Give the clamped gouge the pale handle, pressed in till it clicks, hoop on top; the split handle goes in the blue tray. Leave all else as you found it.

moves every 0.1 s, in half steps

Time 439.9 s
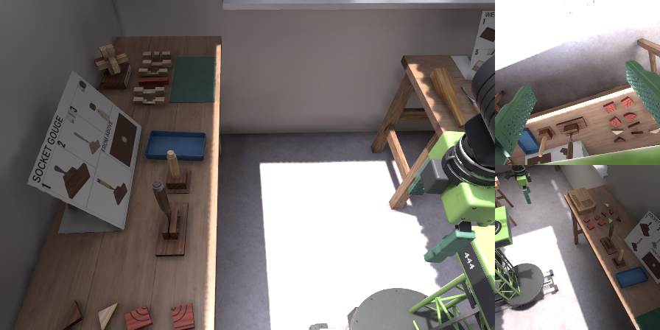C553 R569618310500600500491500400104e642466303

hold
B501500495
B503500483
B506500466
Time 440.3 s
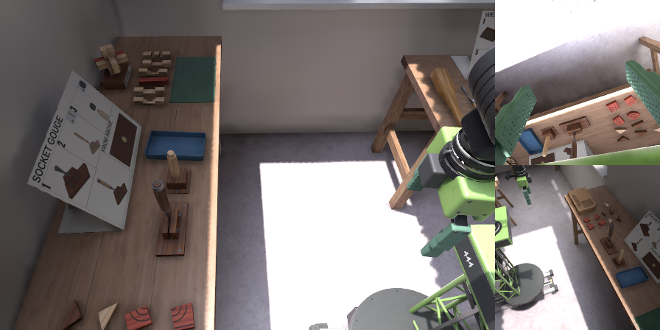C553 R569618314500600500488500401104e642466303

B509500451
B511501441
B512501435
B513501433
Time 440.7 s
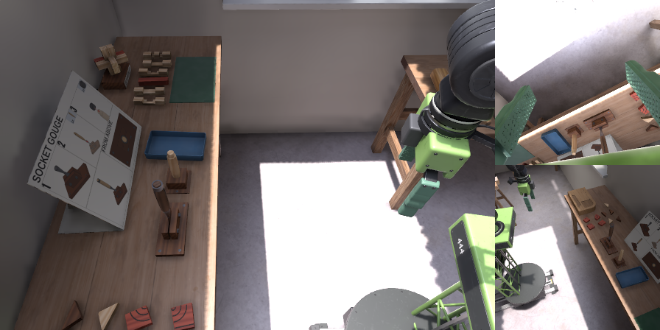C553 R568618331500600500470500405104e638466308

B512502437
B510503445
B507503457
B505501472
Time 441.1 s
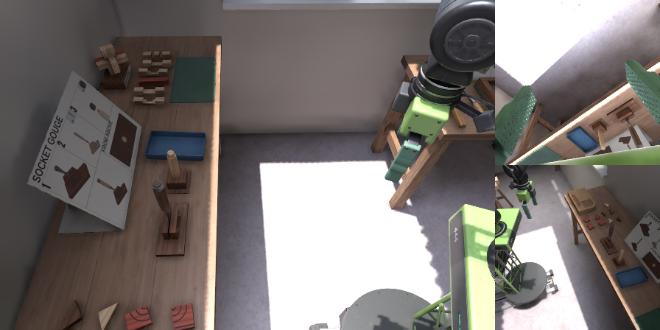C553 R569618345500600500455500410104e634466311

B502500488
hold
hold
hold
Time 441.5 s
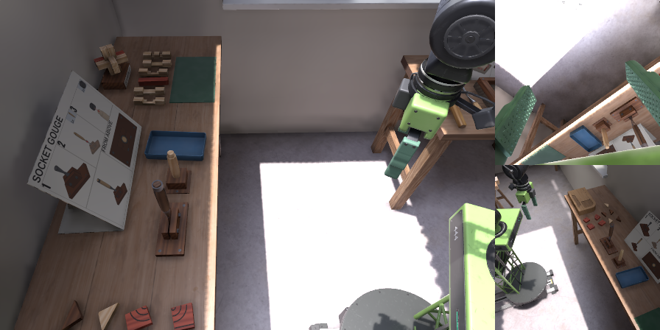C553 R569618346500600500455500411104e634466312

hold
hold
hold
hold
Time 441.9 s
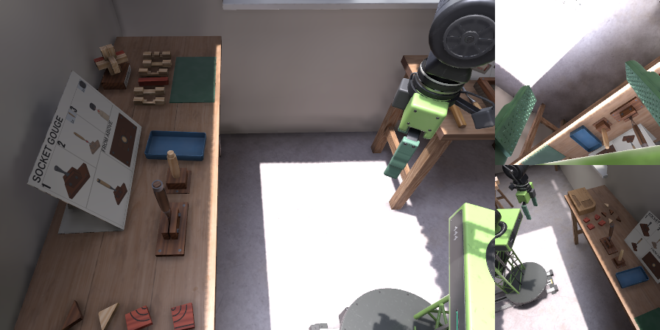C553 R569618346501600500455500411104e634466312

R479506506502500504460
R455514517504498508460
R427524528505496512460
R411530532508496515466
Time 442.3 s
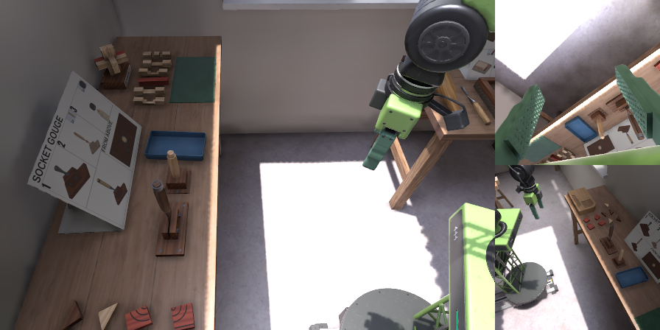C553 R558622350494600503456500410074e626466316

R401532532509496518500
R398532532509496520500
R398534532509496520500
R395536530509496520500
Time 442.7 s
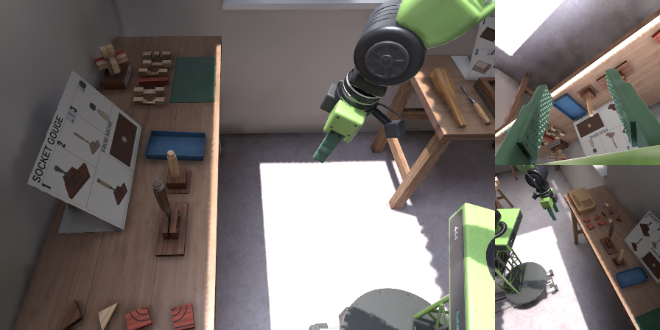C553 R535629357480598509459500409060e607470324

R395536527509496520500
R397536524509496520500
R397538524511496522500
R397540521511496522500
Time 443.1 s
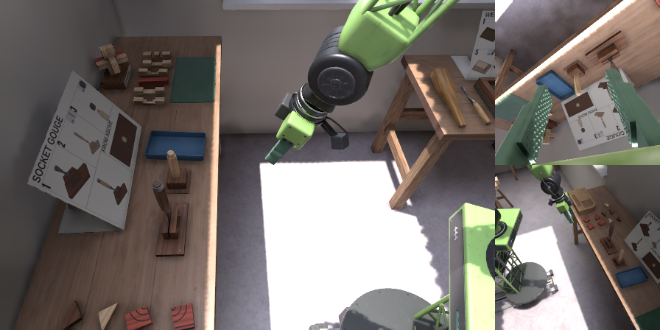C553 R513638363466593514462500408060e588476331

R395540517509496523500
R396540515509496523500
R396544513508496522500
R397546511509496523500
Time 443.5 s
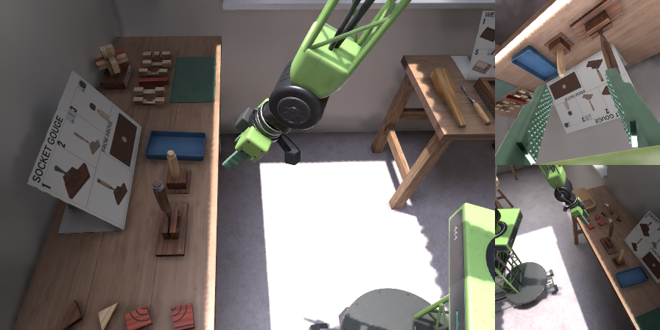C553 R490647366451585519464500407060e567486337

R400546508509494523500
R401548504508494525500
R401550501508494525500
R403552498510496526500
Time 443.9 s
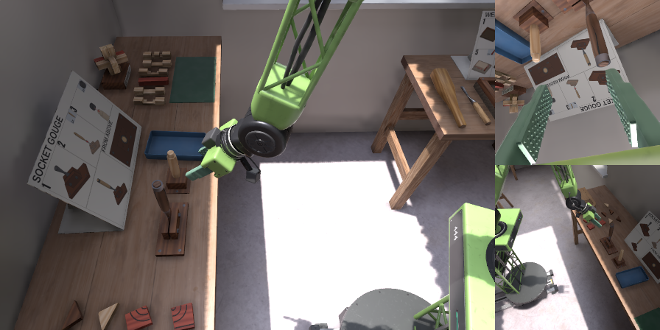C553 R469658367437574522468500405060e546499341

R407552496508496528500
R415552492507494526500
R434542492506496521500
R457528493506498515500
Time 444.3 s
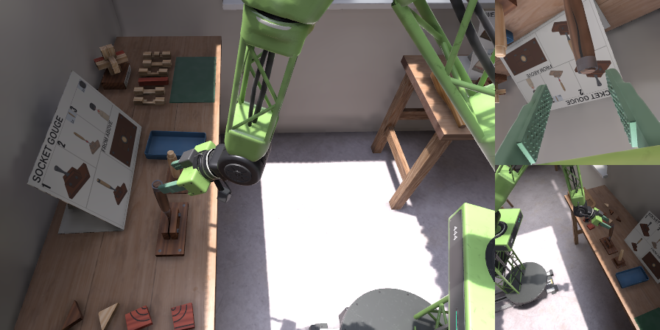C553 R452668365425562523471500404060e527515343

R478512495502498510500
R493504499
hold
hold
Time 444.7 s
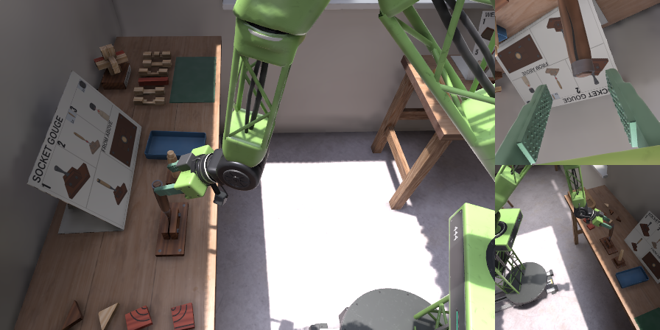C553 R451669365423560523471500404060e524518343

R482510500500500500484
R465520502502498501500
R457526501
R463520503
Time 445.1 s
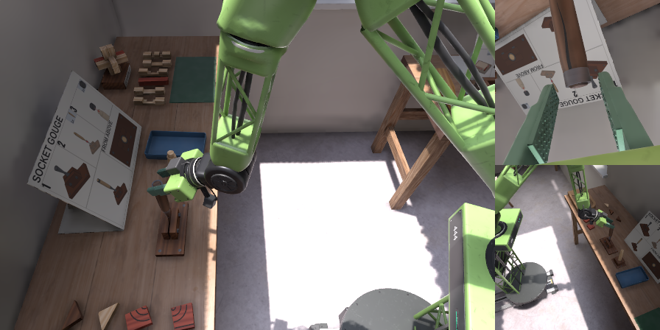C553 R443673365423559522472500404044e520523343

R480510502
hold
hold
R500500500500500500472
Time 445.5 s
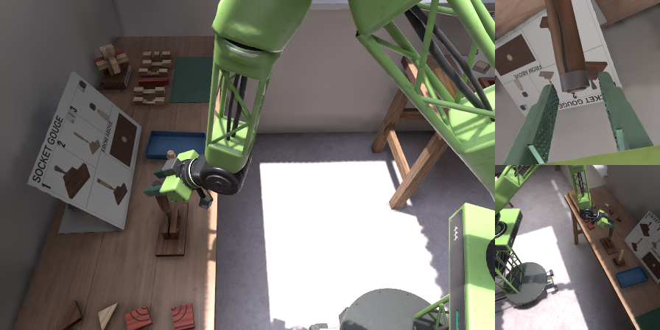C553 R442674365423559522472500404044e518524343

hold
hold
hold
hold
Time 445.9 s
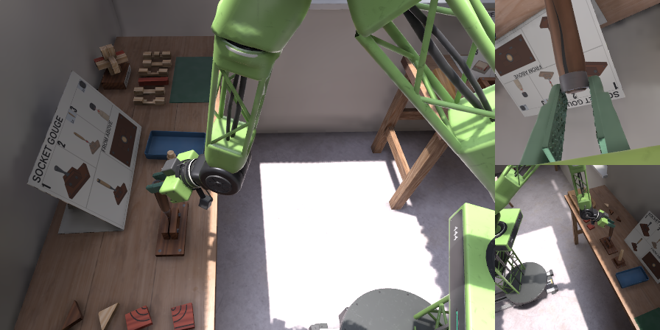C553 R442674365423559522472500404025e518524343

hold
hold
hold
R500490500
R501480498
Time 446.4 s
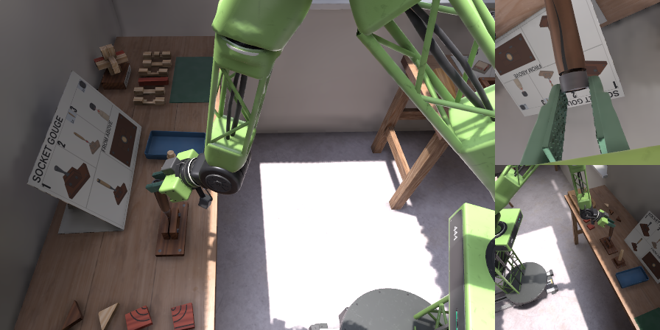C553 R442673365423559522472500404025e519524343

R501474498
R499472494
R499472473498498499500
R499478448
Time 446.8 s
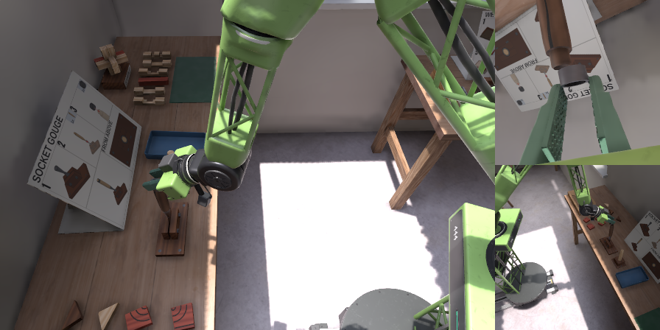C553 R442667361423560522473500404026e523519340

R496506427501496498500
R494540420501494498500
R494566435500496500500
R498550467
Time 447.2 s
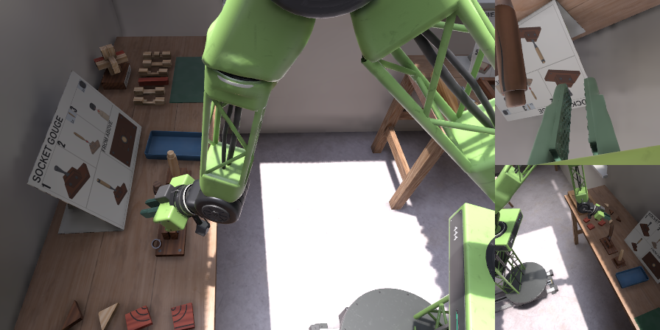C553 R441676347423560520476500403016e516524330

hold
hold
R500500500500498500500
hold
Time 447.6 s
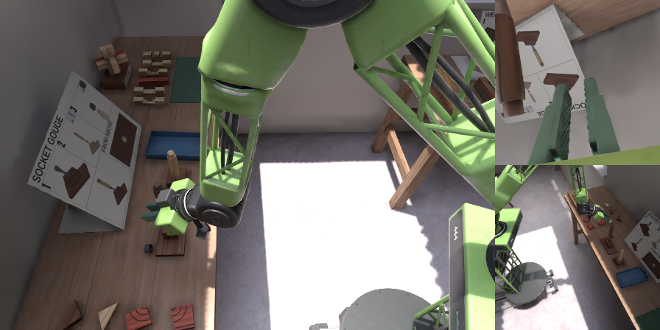C553 R441677346422560519476500403016e514526330

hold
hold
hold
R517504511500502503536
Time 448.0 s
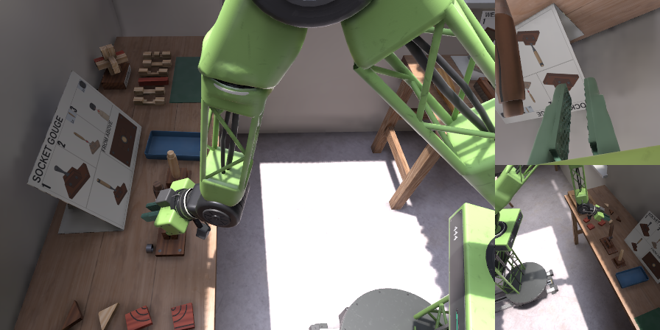C553 R441677347422560519476500403017e514526330

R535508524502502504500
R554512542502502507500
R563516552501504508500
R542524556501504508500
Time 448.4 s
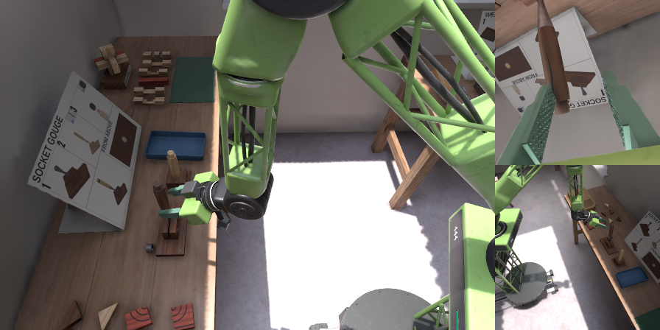C553 R453680356420556522474500404052e513529338

R511532553502504507500
R477534541502502504500
R456528525
R452522514
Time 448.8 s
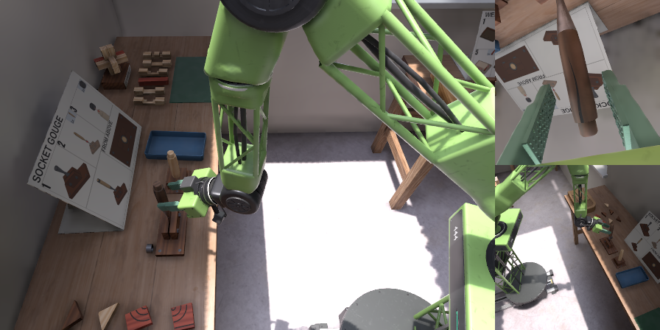C553 R447686364419553523473500404052e509537346

R461518509
R479508506
hold
R500500500
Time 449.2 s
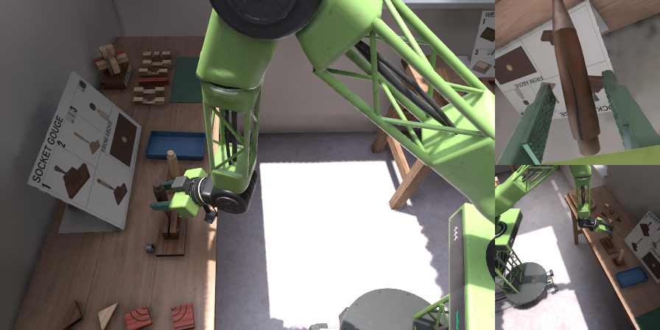C553 R443688365419553523473500404052e507539347

R500502500500500500464
hold
hold
hold
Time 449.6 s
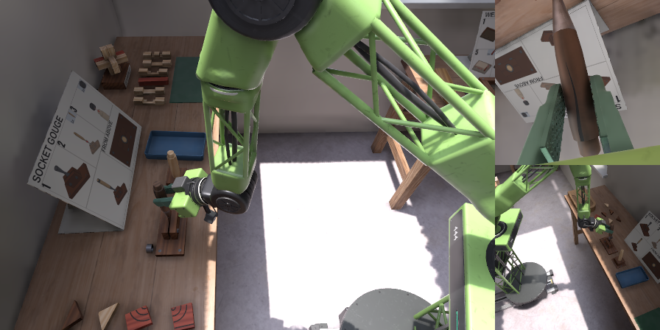C553 R443688365419553523473500404027e507540347

hold
hold
hold
hold
R500490500
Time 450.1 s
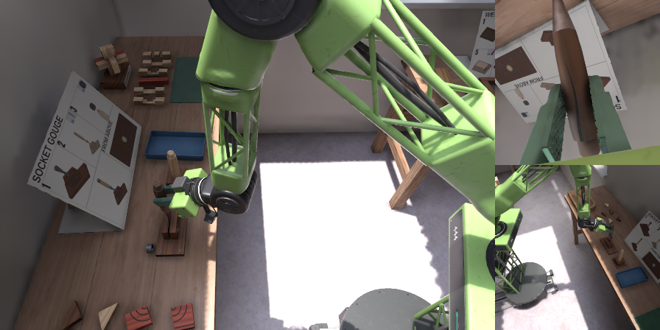C553 R443688365419553523473500404026e507540347

R500478500
R501454498
R500442500
R499430504500500497500
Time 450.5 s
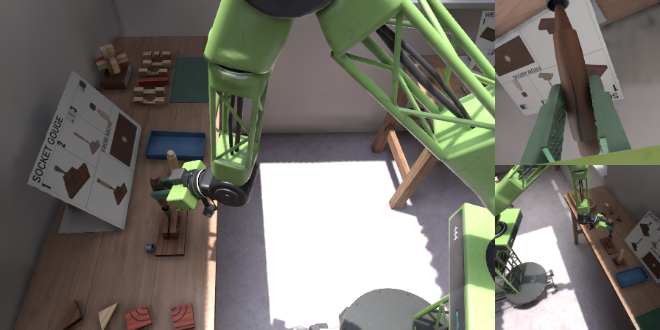C553 R443678365419553523473500404026e512532345

R498424512499500494500
R497448532498500483500
R495484553499498470500
R493508565500498466500
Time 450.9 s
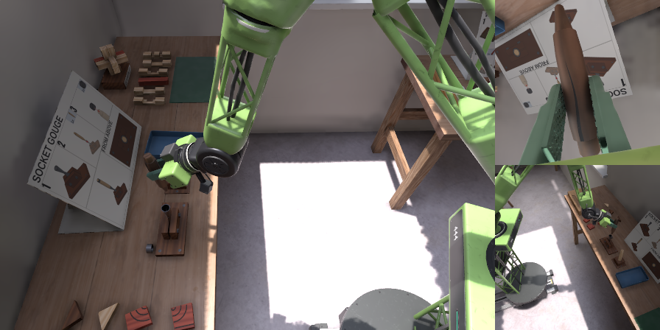C553 R442670374428565522474504404026e523520346

R496514564499498463500
R496516561499496463500
R495518563497496463500
R495518563497496463500
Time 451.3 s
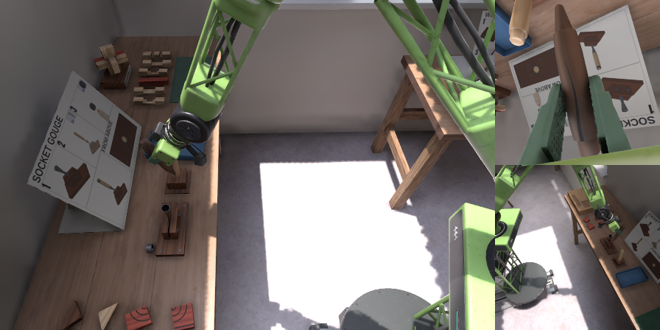C553 R441674387448583519478509403026e526520353

R497516563498496465500
R497514560498496465500
R499514561497496463500
R499514564495496465500
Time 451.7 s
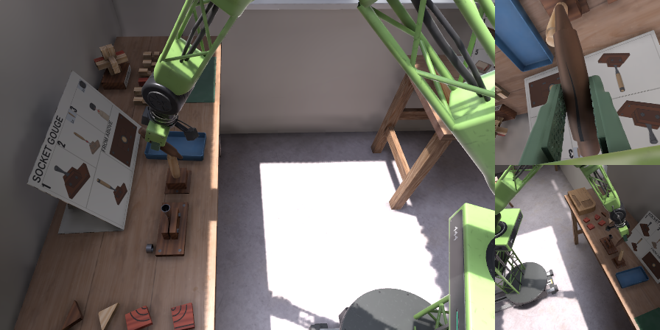C553 R441677401471594516484512402026e524525360

R499514561495494465500
R497514560495494465500
R497514560495496465500
R499512561495496465500
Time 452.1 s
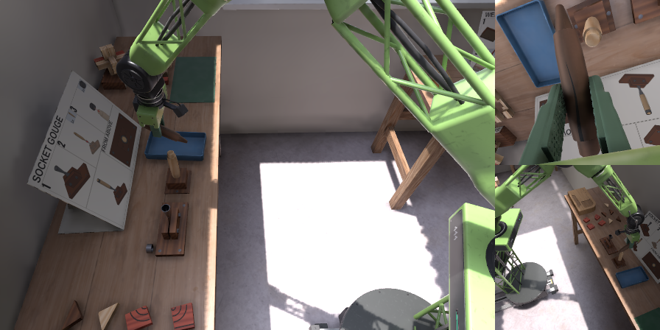C553 R440680414497599511491510401026e518536369

R499510561494498464500
R499510561492498465500
R497512560492498465500
R496514561492498465500
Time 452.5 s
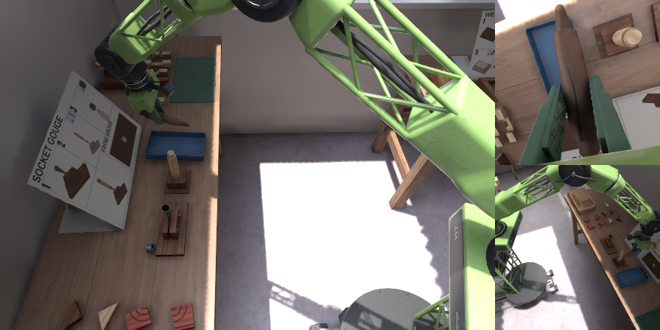C553 R440682427523597505495506400026e511553378

R496520564492500465500
R497532560493500468500
R497542554492500472500
R498562543495502478500
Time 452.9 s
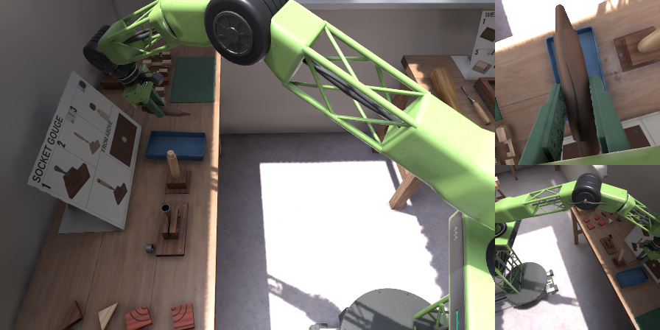C553 R439689440544590499496501400026e502579388

R499586530497502485500
R498600514
R499602507500500497500
R500584503
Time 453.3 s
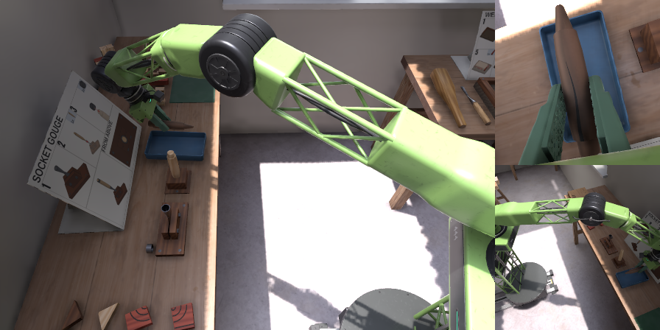C553 R439710443549587497495500400026e497601392

R500564500
R501534498
R500512500
hold
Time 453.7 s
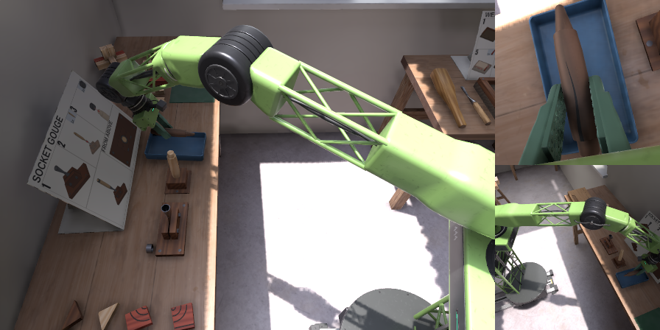C553 R439716443549587498495500400026e496607393

hold
R500502500
R500516500
R500532500
R500546500
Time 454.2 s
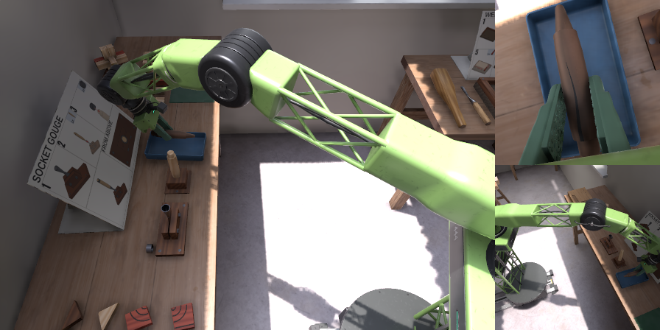C553 R439720443549587498495500400026e496610393

R500552500
R500544500
R500534500
R500522500
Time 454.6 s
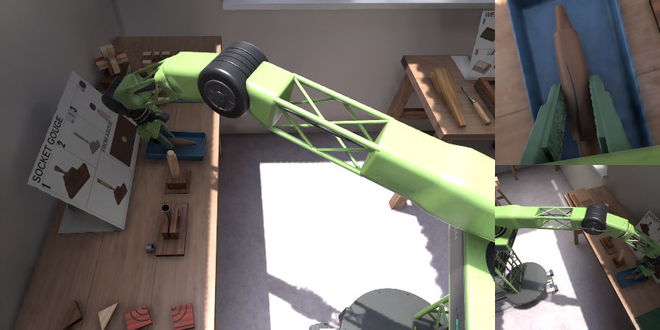C553 R439729443549587498495500400026e495618394

R500514500
R500506500
R500504500500500500513
R500502500
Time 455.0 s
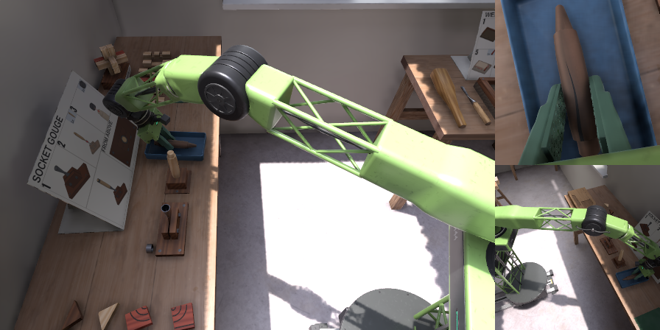C553 R439731443549587498495500400029e495619394

hold
hold
hold
hold
R500488500
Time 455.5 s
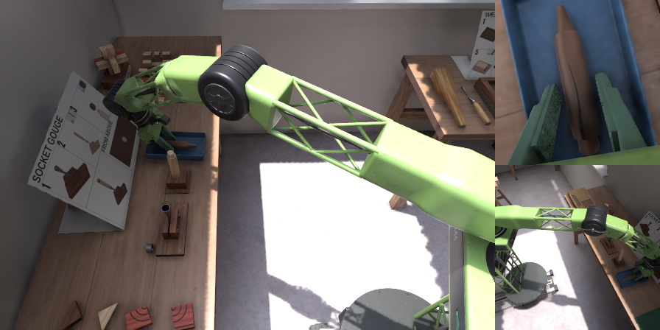C553 R439731443549587498495500400039e495619394

R500476500
R500460500
R500448500
R500424500
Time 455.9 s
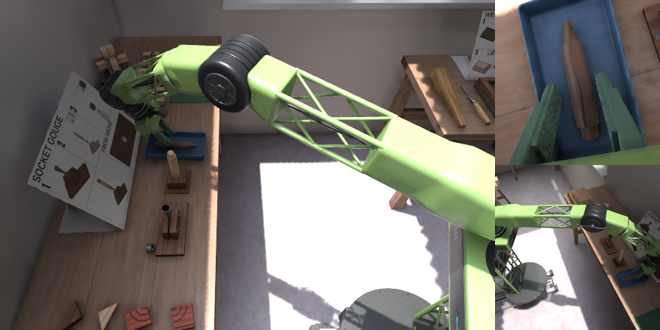C553 R439722443549587498495500400039e496613393

R500404500
R501392498500500503500
R501394496501500506521
R506410487504500511500
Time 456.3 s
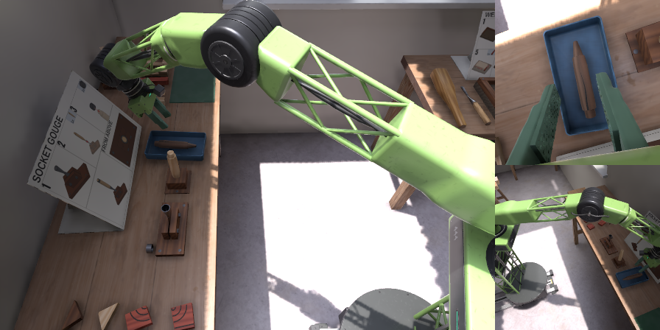C553 R439699442545589499495501400045e499594392

R508430478506500518500
R511448471508502525500
R512468466509504530500
R514482465509504536500
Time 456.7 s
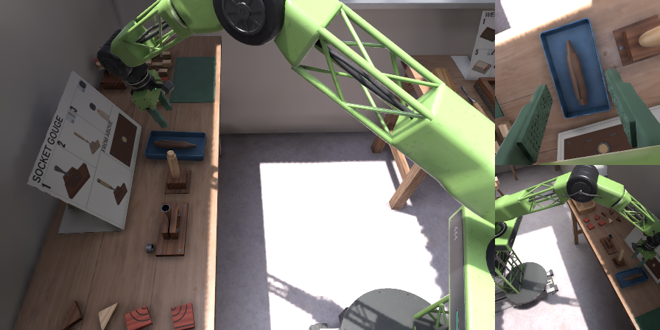C553 R442690436527596504493506400060e507568386

R514490465509504536500
R514494465509506536500
R511498465509508536500
R512494466508508538500
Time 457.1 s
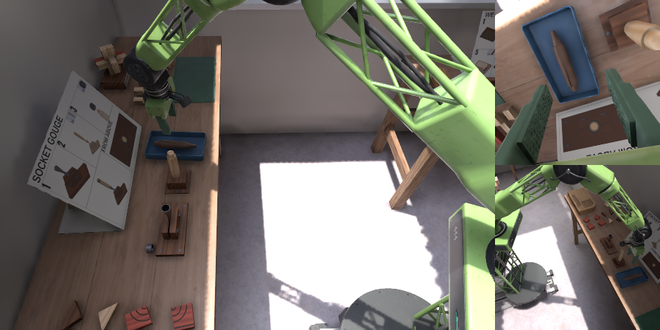C553 R444689428500599511486511402060e516547380

R512494466506508536500
R511494468508508535500
R510494466508510535500
R512492466506510536500
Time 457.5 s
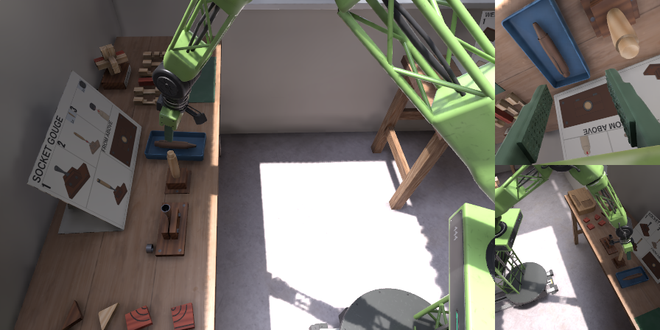C553 R447687421475595517476511404060e522536376

R514492467508510535500
R514492467508510535500
R512492463508510535500
R515492463506510536500
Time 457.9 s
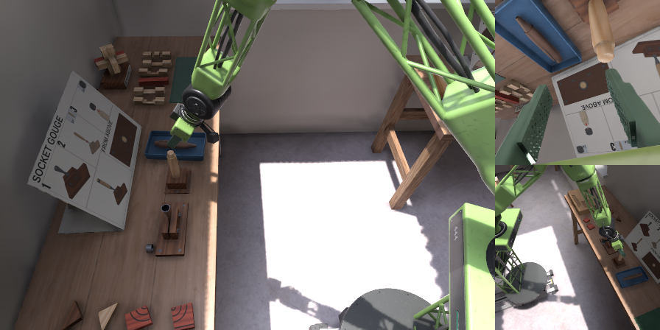C553 R450686413452584525466509406060e526529373

R514490465506508536500
R514490467508508538500
R514496467509510536500
R511514471506508534500
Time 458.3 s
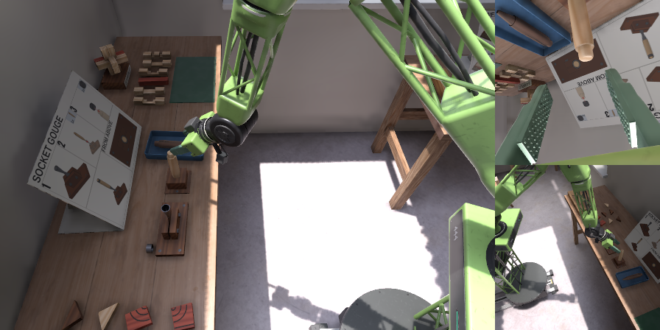C553 R454684406434567534458504409060e524530370

R506540474506506531500
R497570485505504522500
R487592497504502511500
R485586506
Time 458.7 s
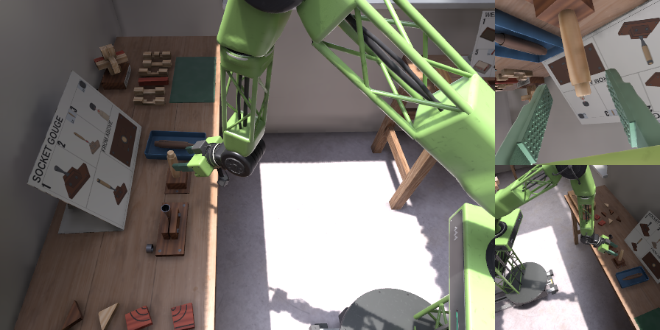C553 R452700403426556537455500411060e512546373

R489566507
R495538503
hold
hold
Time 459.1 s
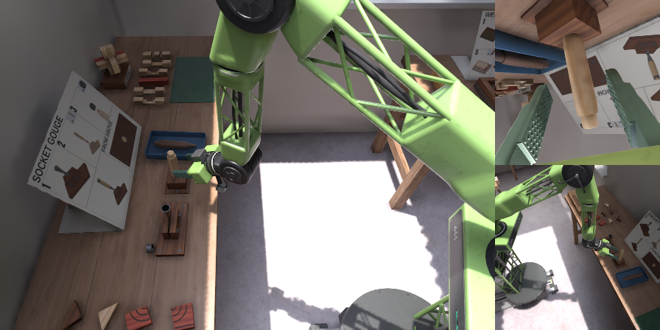C553 R451707404426556537455500411060e508556376

R501498498
R500500500499500502486
R492504504
R480510509500500500500
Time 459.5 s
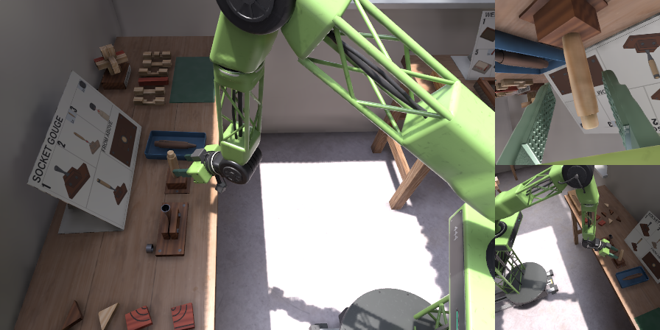C553 R450707405426556537455500411047e507556376

R469514513
R462518518
R463518516
R467514514
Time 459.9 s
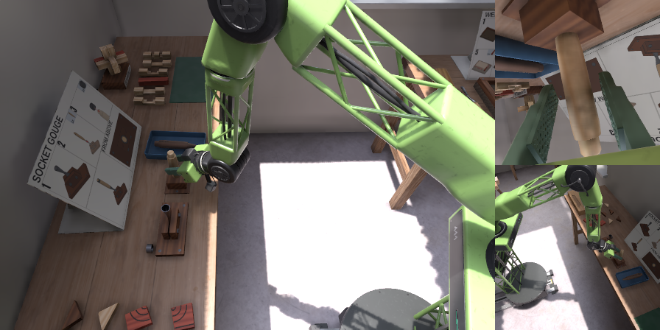C553 R442711408426556537455500411046e505561377

R480506509
hold
hold
R500500500500500500470
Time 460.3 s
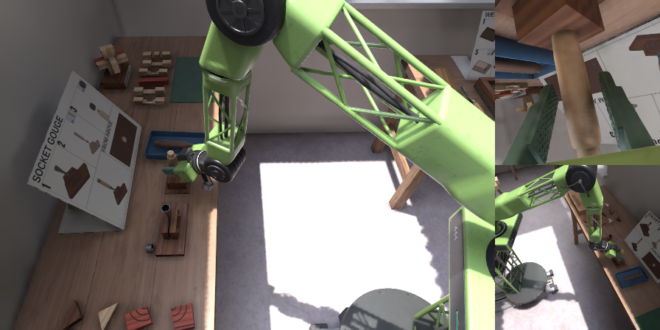C553 R441711409426556537455500411046e505562377

hold
hold
hold
hold
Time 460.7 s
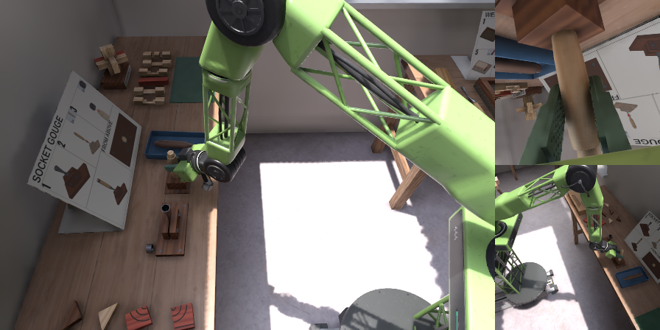C553 R441711409426556537455500411026e505562377

hold
hold
hold
R500490500
R500478500
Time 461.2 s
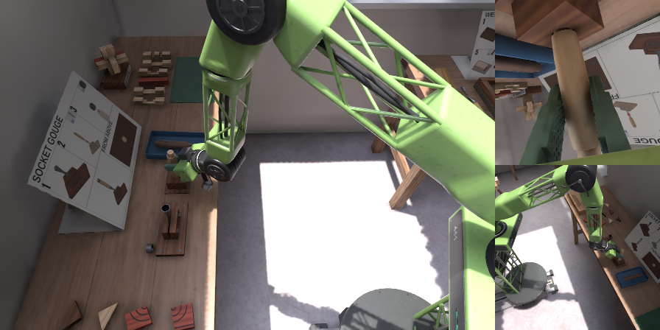C553 R440710409426556537455500411026e505561377

R500464500
R500450497
R502428486
R501408470500496500500
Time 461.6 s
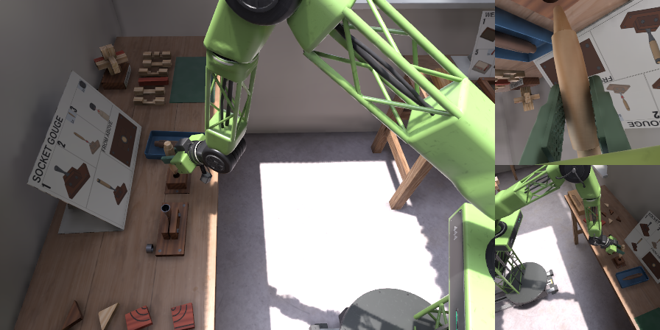C553 R441697407426556537456500410026e509551373

R501402452500492500500
R500410438500490500500
R500426419500486500500
R501440405500482500500
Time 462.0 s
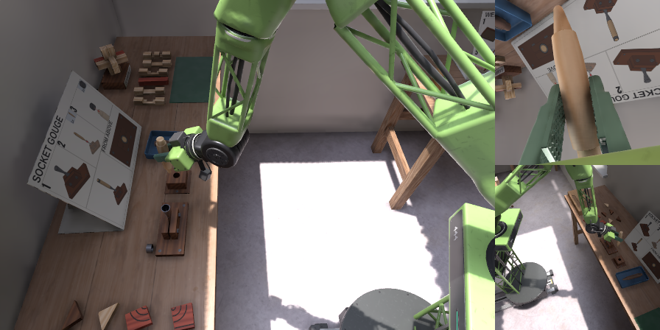C553 R441679391423556530464500407026e517533362

R502458395500482500500
R503474393500486500500
R501498402500492500500
R501520420
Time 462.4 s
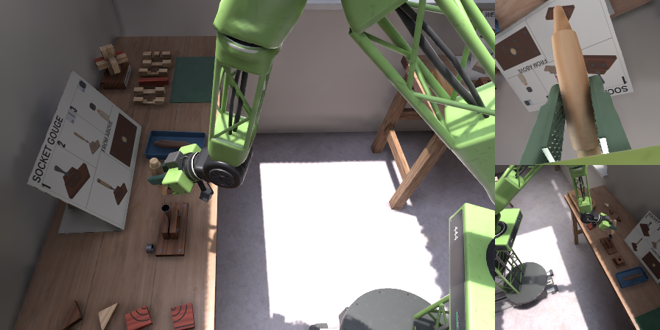C553 R441675369420556523472500404026e518527348

R500534453
R500536482
R500522497
hold
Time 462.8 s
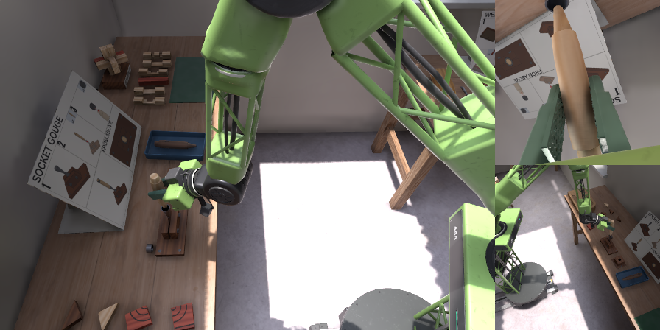C553 R441681365420556523472500404026e512532345

hold
hold
R499514502
R500528500
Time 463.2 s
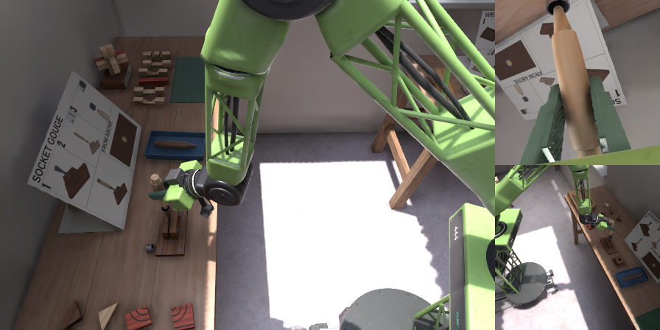C553 R441683365420556523472500404026e512533345

R500536500
R500534500
R500526500
R500518500
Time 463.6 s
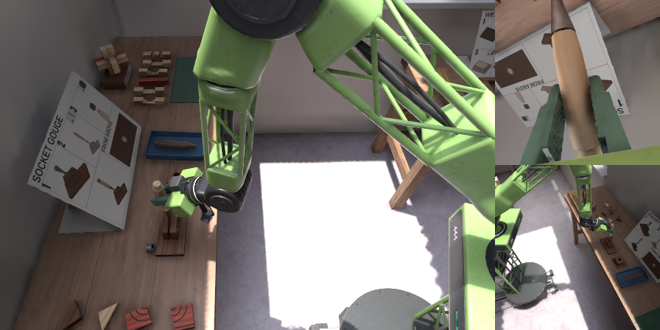C553 R441689365420556523472500404026e507539346

R501514498
R500516500
R500518500
hold
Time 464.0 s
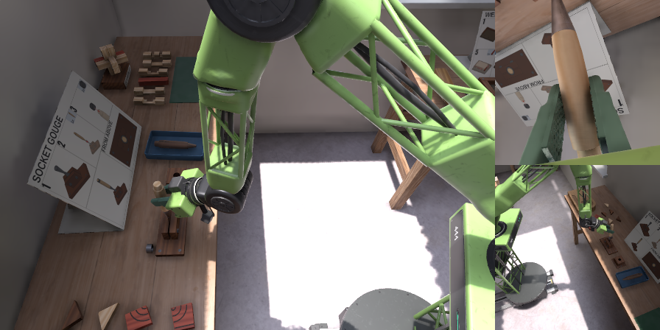C553 R441689365420555524472500404026e506540346

hold
R501506498
R501498498
R501496498
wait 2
R500500500500500500500
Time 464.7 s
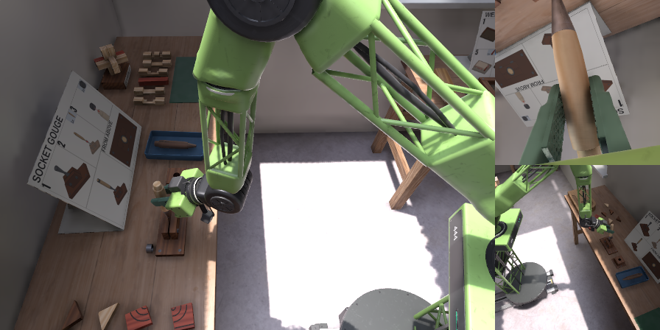C553 R441689365420555524472500404026e507540346

hold
hold
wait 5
R500500500500500500520
hold
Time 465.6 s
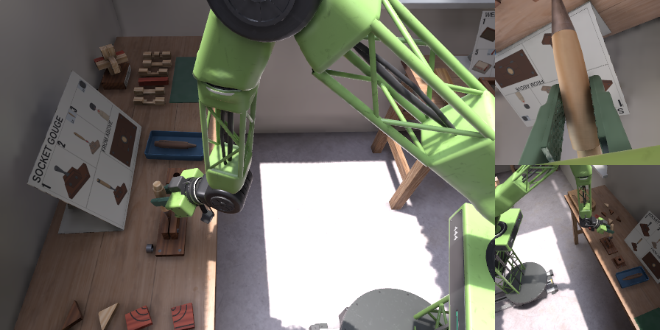C553 R441689365420555524472500404030e507540346

hold
hold
R504500498498500499508
R526500490498498493500
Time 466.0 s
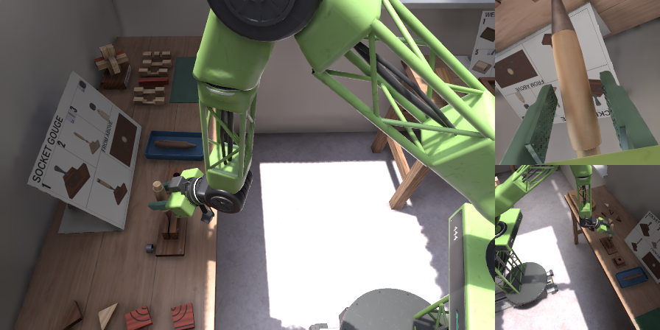C553 R442689365420556523472500404053e507539346

R545502480497498487500
R552510465495496481500
R544522453495494472500
R517530449494490466500
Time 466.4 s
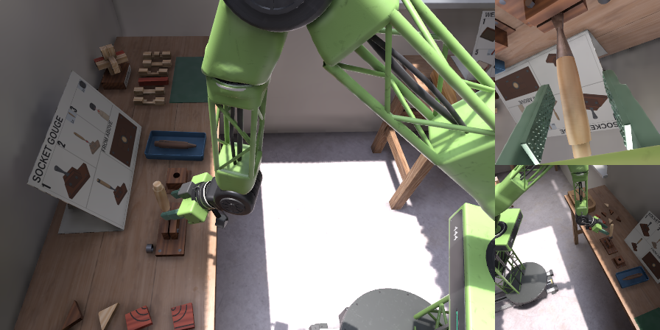C553 R452692358428567519475501403054e510534343

R493536445491488464500
R481538445492488462500
R478536448495488462500
R478534451495488462500
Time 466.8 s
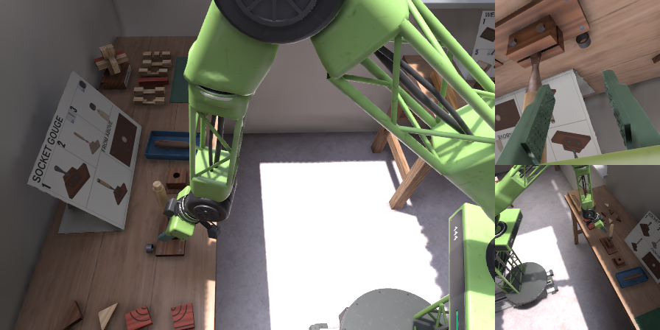C553 R449700347448585510484502401054e508534335

R479536459495488462500
R480534468497490463500
R481532476497492463500
R480528483498494462500
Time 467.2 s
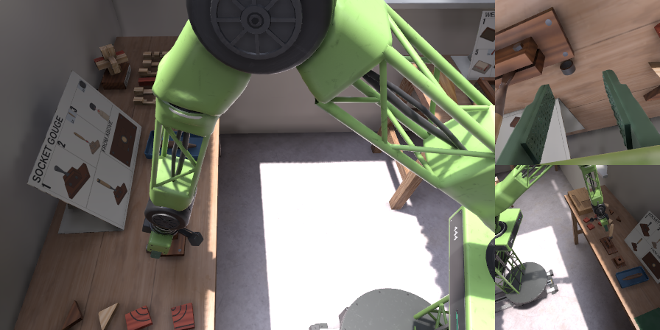C553 R444707339473596504492502400054e504539330

R481526492498494462500
R483522502498494462500
R484520510498496462500
R482520516498498462500
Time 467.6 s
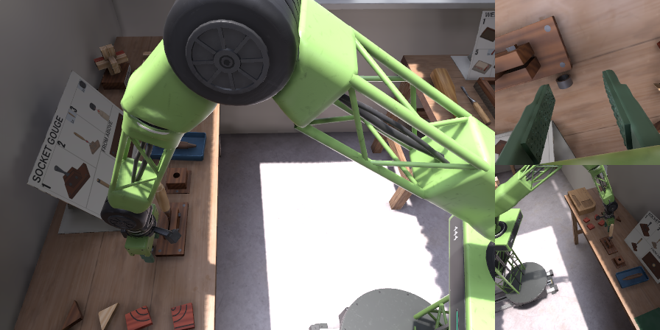C553 R440712339501600502497502400054e497549329

R481520520498498462500
R482518524498498462500
R482518524498498462500
R485518521498500462500
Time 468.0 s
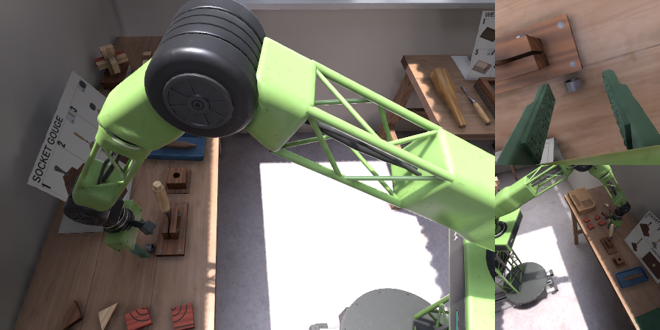C553 R436716344530595501499501400054e488565332

R489518517498500462500
R497514510500498466500
R501512506499498473500
R503506503499500486500
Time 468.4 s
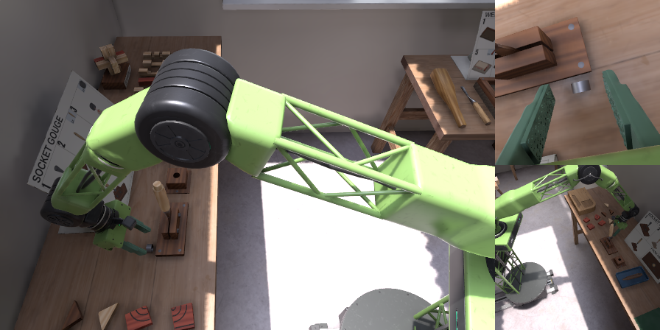C553 R435719347552585500500500400054e482583334

R502504501499500494500
hold
hold
hold
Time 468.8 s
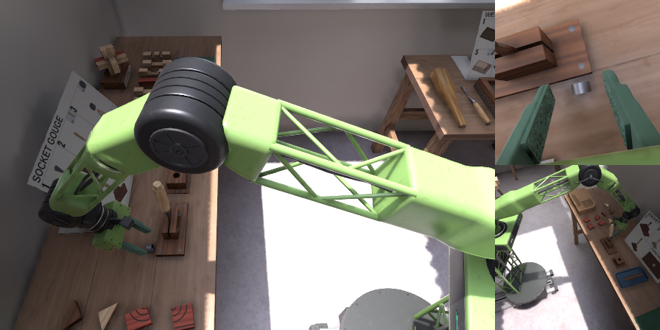C553 R435719347555584500500500400054e481585334

R500502500500500500486
R497520500
R496538502
R496544502
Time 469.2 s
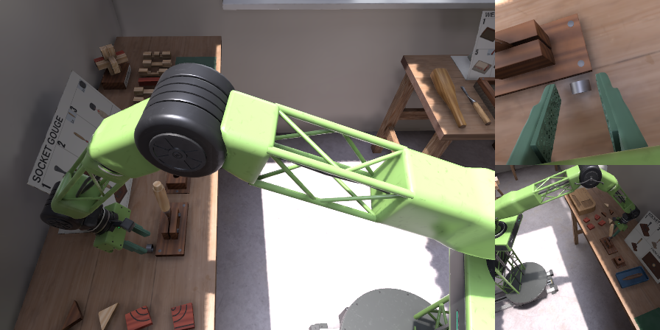C553 R434723347555584500500500400040e480588334

R499542502
R500536500
R500530500
R500518500
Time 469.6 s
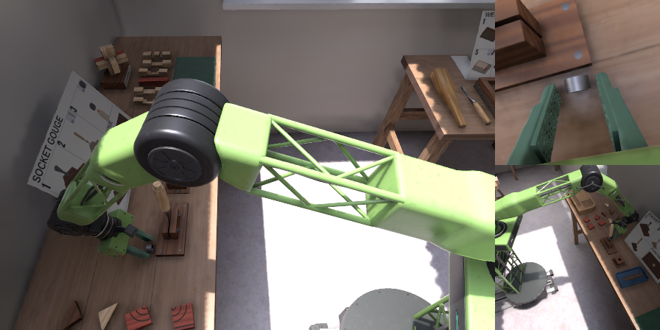C553 R434731347555584500500500400040e478595335

hold
hold
R500498500502500501476
R500500500
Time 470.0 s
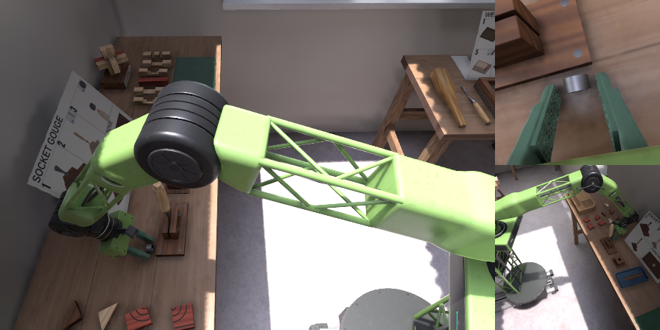C553 R434732347554584500500500400038e478595334

hold
hold
hold
hold
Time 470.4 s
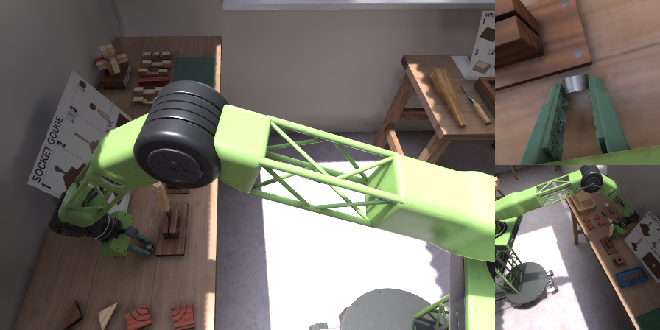C553 R434732347554584500500500400025e478595334

hold
hold
R497480495499500507500
R496456489500500516500
R496434486501500527500
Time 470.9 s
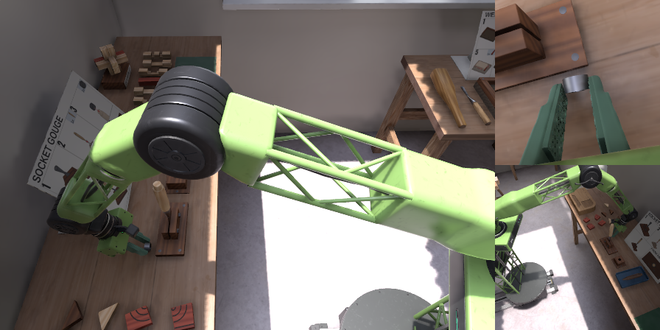C553 R434726346547588500500501400025e480588334

R496430486503500534500
R499432489503502537500
R500440490502502538500
R501444493502502538500
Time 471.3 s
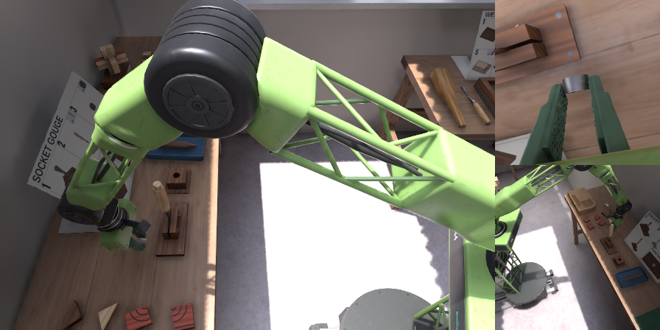C553 R433712343521598502498502400025e490563331

R502444494502502538500
R502444494502502538500
R501446496502502538500
R500446497502504538500
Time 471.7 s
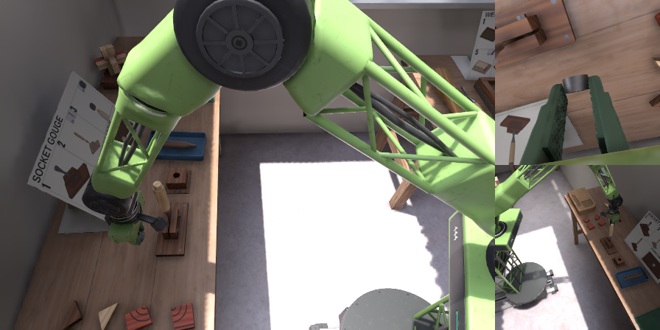C553 R433700342492600504495504400025e501543330

R502446501501504537500
R503446505502504538500
R504448508502506538500
R505448512502506538500
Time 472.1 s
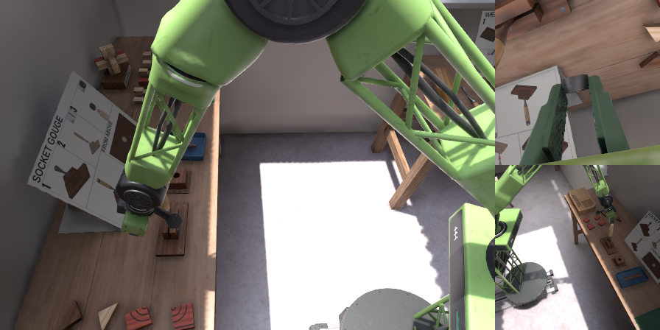C553 R434688343464593506490503401025e511529330

R506446518503506537500
R508446522503506537500
R508448525502508538500
R508450528504508539500
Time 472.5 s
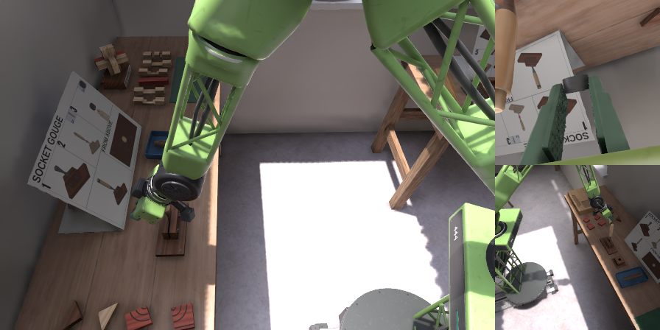C553 R436677349440579511484502401025e519521332

R510450529505508538500
R515450536506508536500
R521456543505510535500
R528474554503512528500
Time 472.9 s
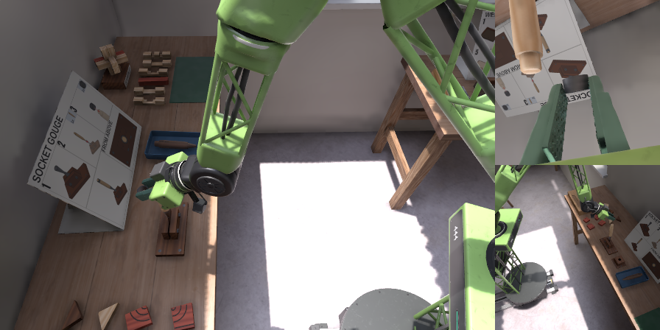C553 R440666357423561518477500403025e523518336

R531492557505512519500
R524512543504508511500
R512522523
R504516508
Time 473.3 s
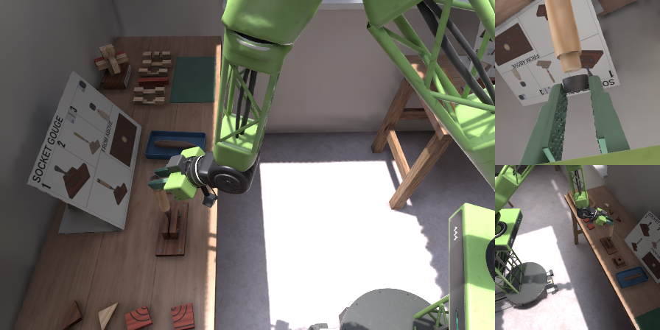C553 R444669365419555523473500404025e521521343

hold
R500500500
hold
hold
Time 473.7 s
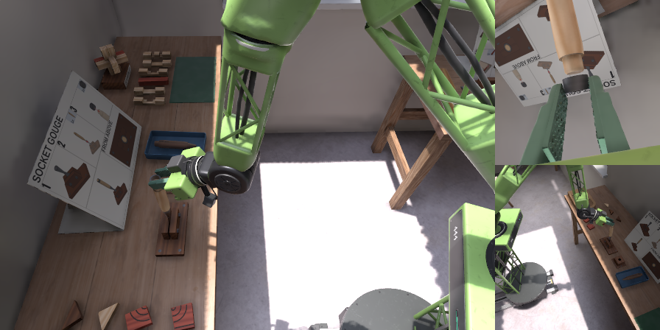C553 R444669365420555523473500404025e521522343

hold
R501502498
R501506498
R501508498
R501510498
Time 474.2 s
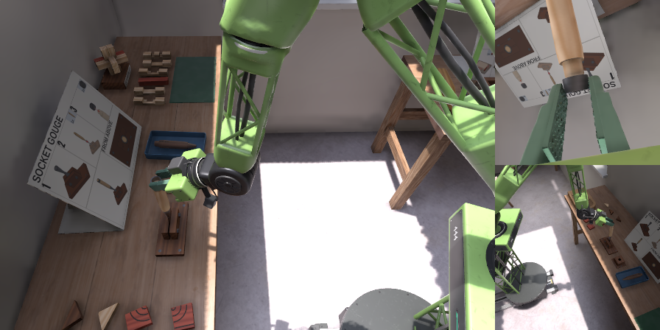C553 R444670365420555523473500404025e520522343

R500510500
R500510500
R500510500
R500508500
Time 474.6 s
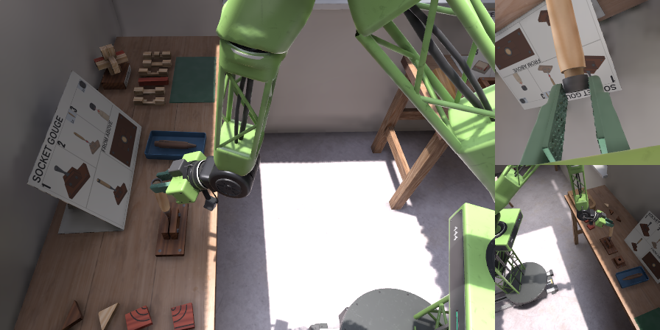C553 R444672364420555523473500404025e518524343

R500508500
R500508500
R500508500
hold
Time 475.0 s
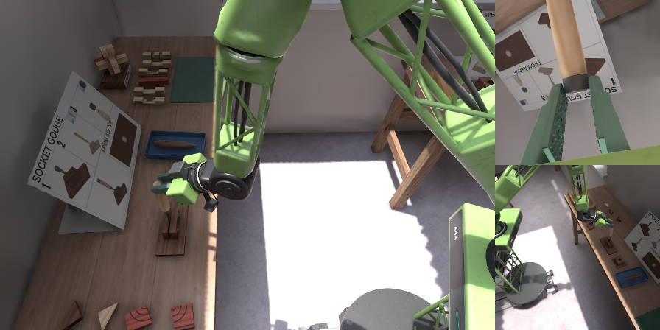C553 R444674364420555523473500404025e517526344

R500500500499500502519
hold
hold
hold
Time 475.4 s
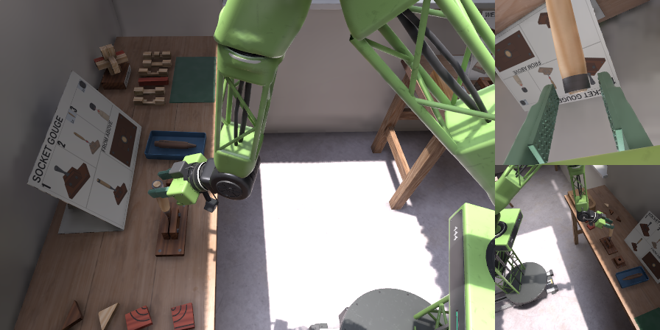C553 R444674364419554523473499404044e517526344

hold
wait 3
R517496496500500500516
R537490489500500500540
R561482483500500500540
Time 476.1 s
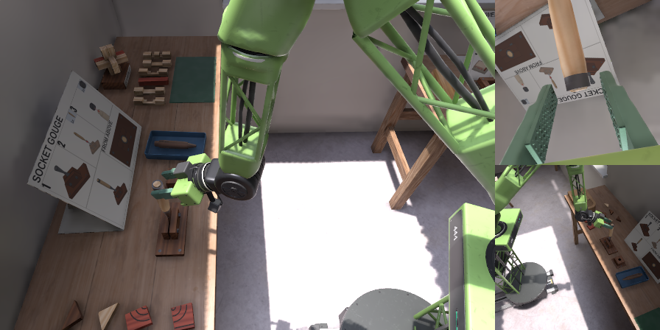C553 R448673363419554523473499404054e518525344

R575478479500500500540
R580478475500500500537
R577480476
R561484483
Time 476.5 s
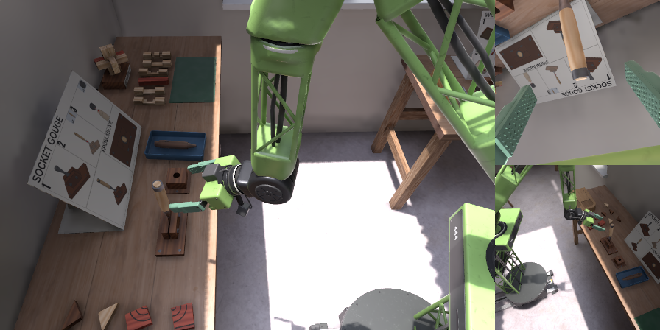C553 R465668358419554523473499404104e524518342

R542488490
R519494495
R505498497
hold
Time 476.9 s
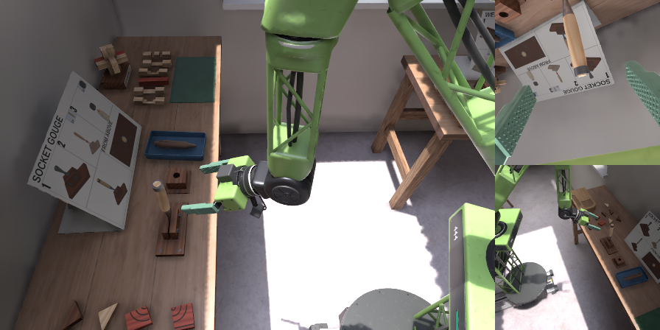C553 R471666357419554523473499404104e525517342

hold
hold
hold
hold
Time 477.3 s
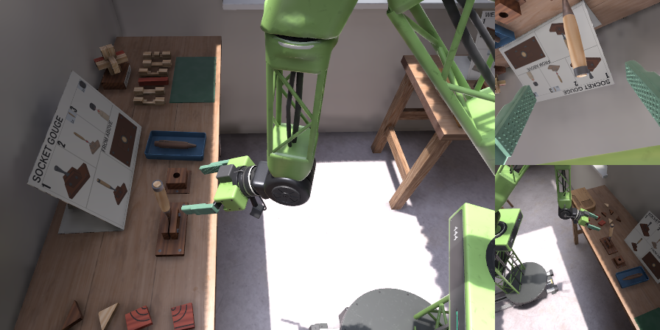C553 R471667357419554523473499404104e525517341

hold
hold
hold
hold
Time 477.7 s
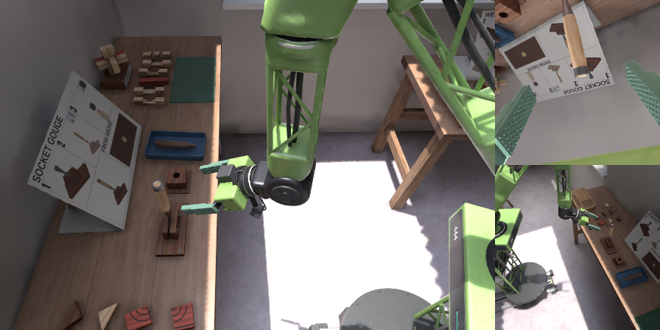C553 R471667357419554523473499404104e525517341

done
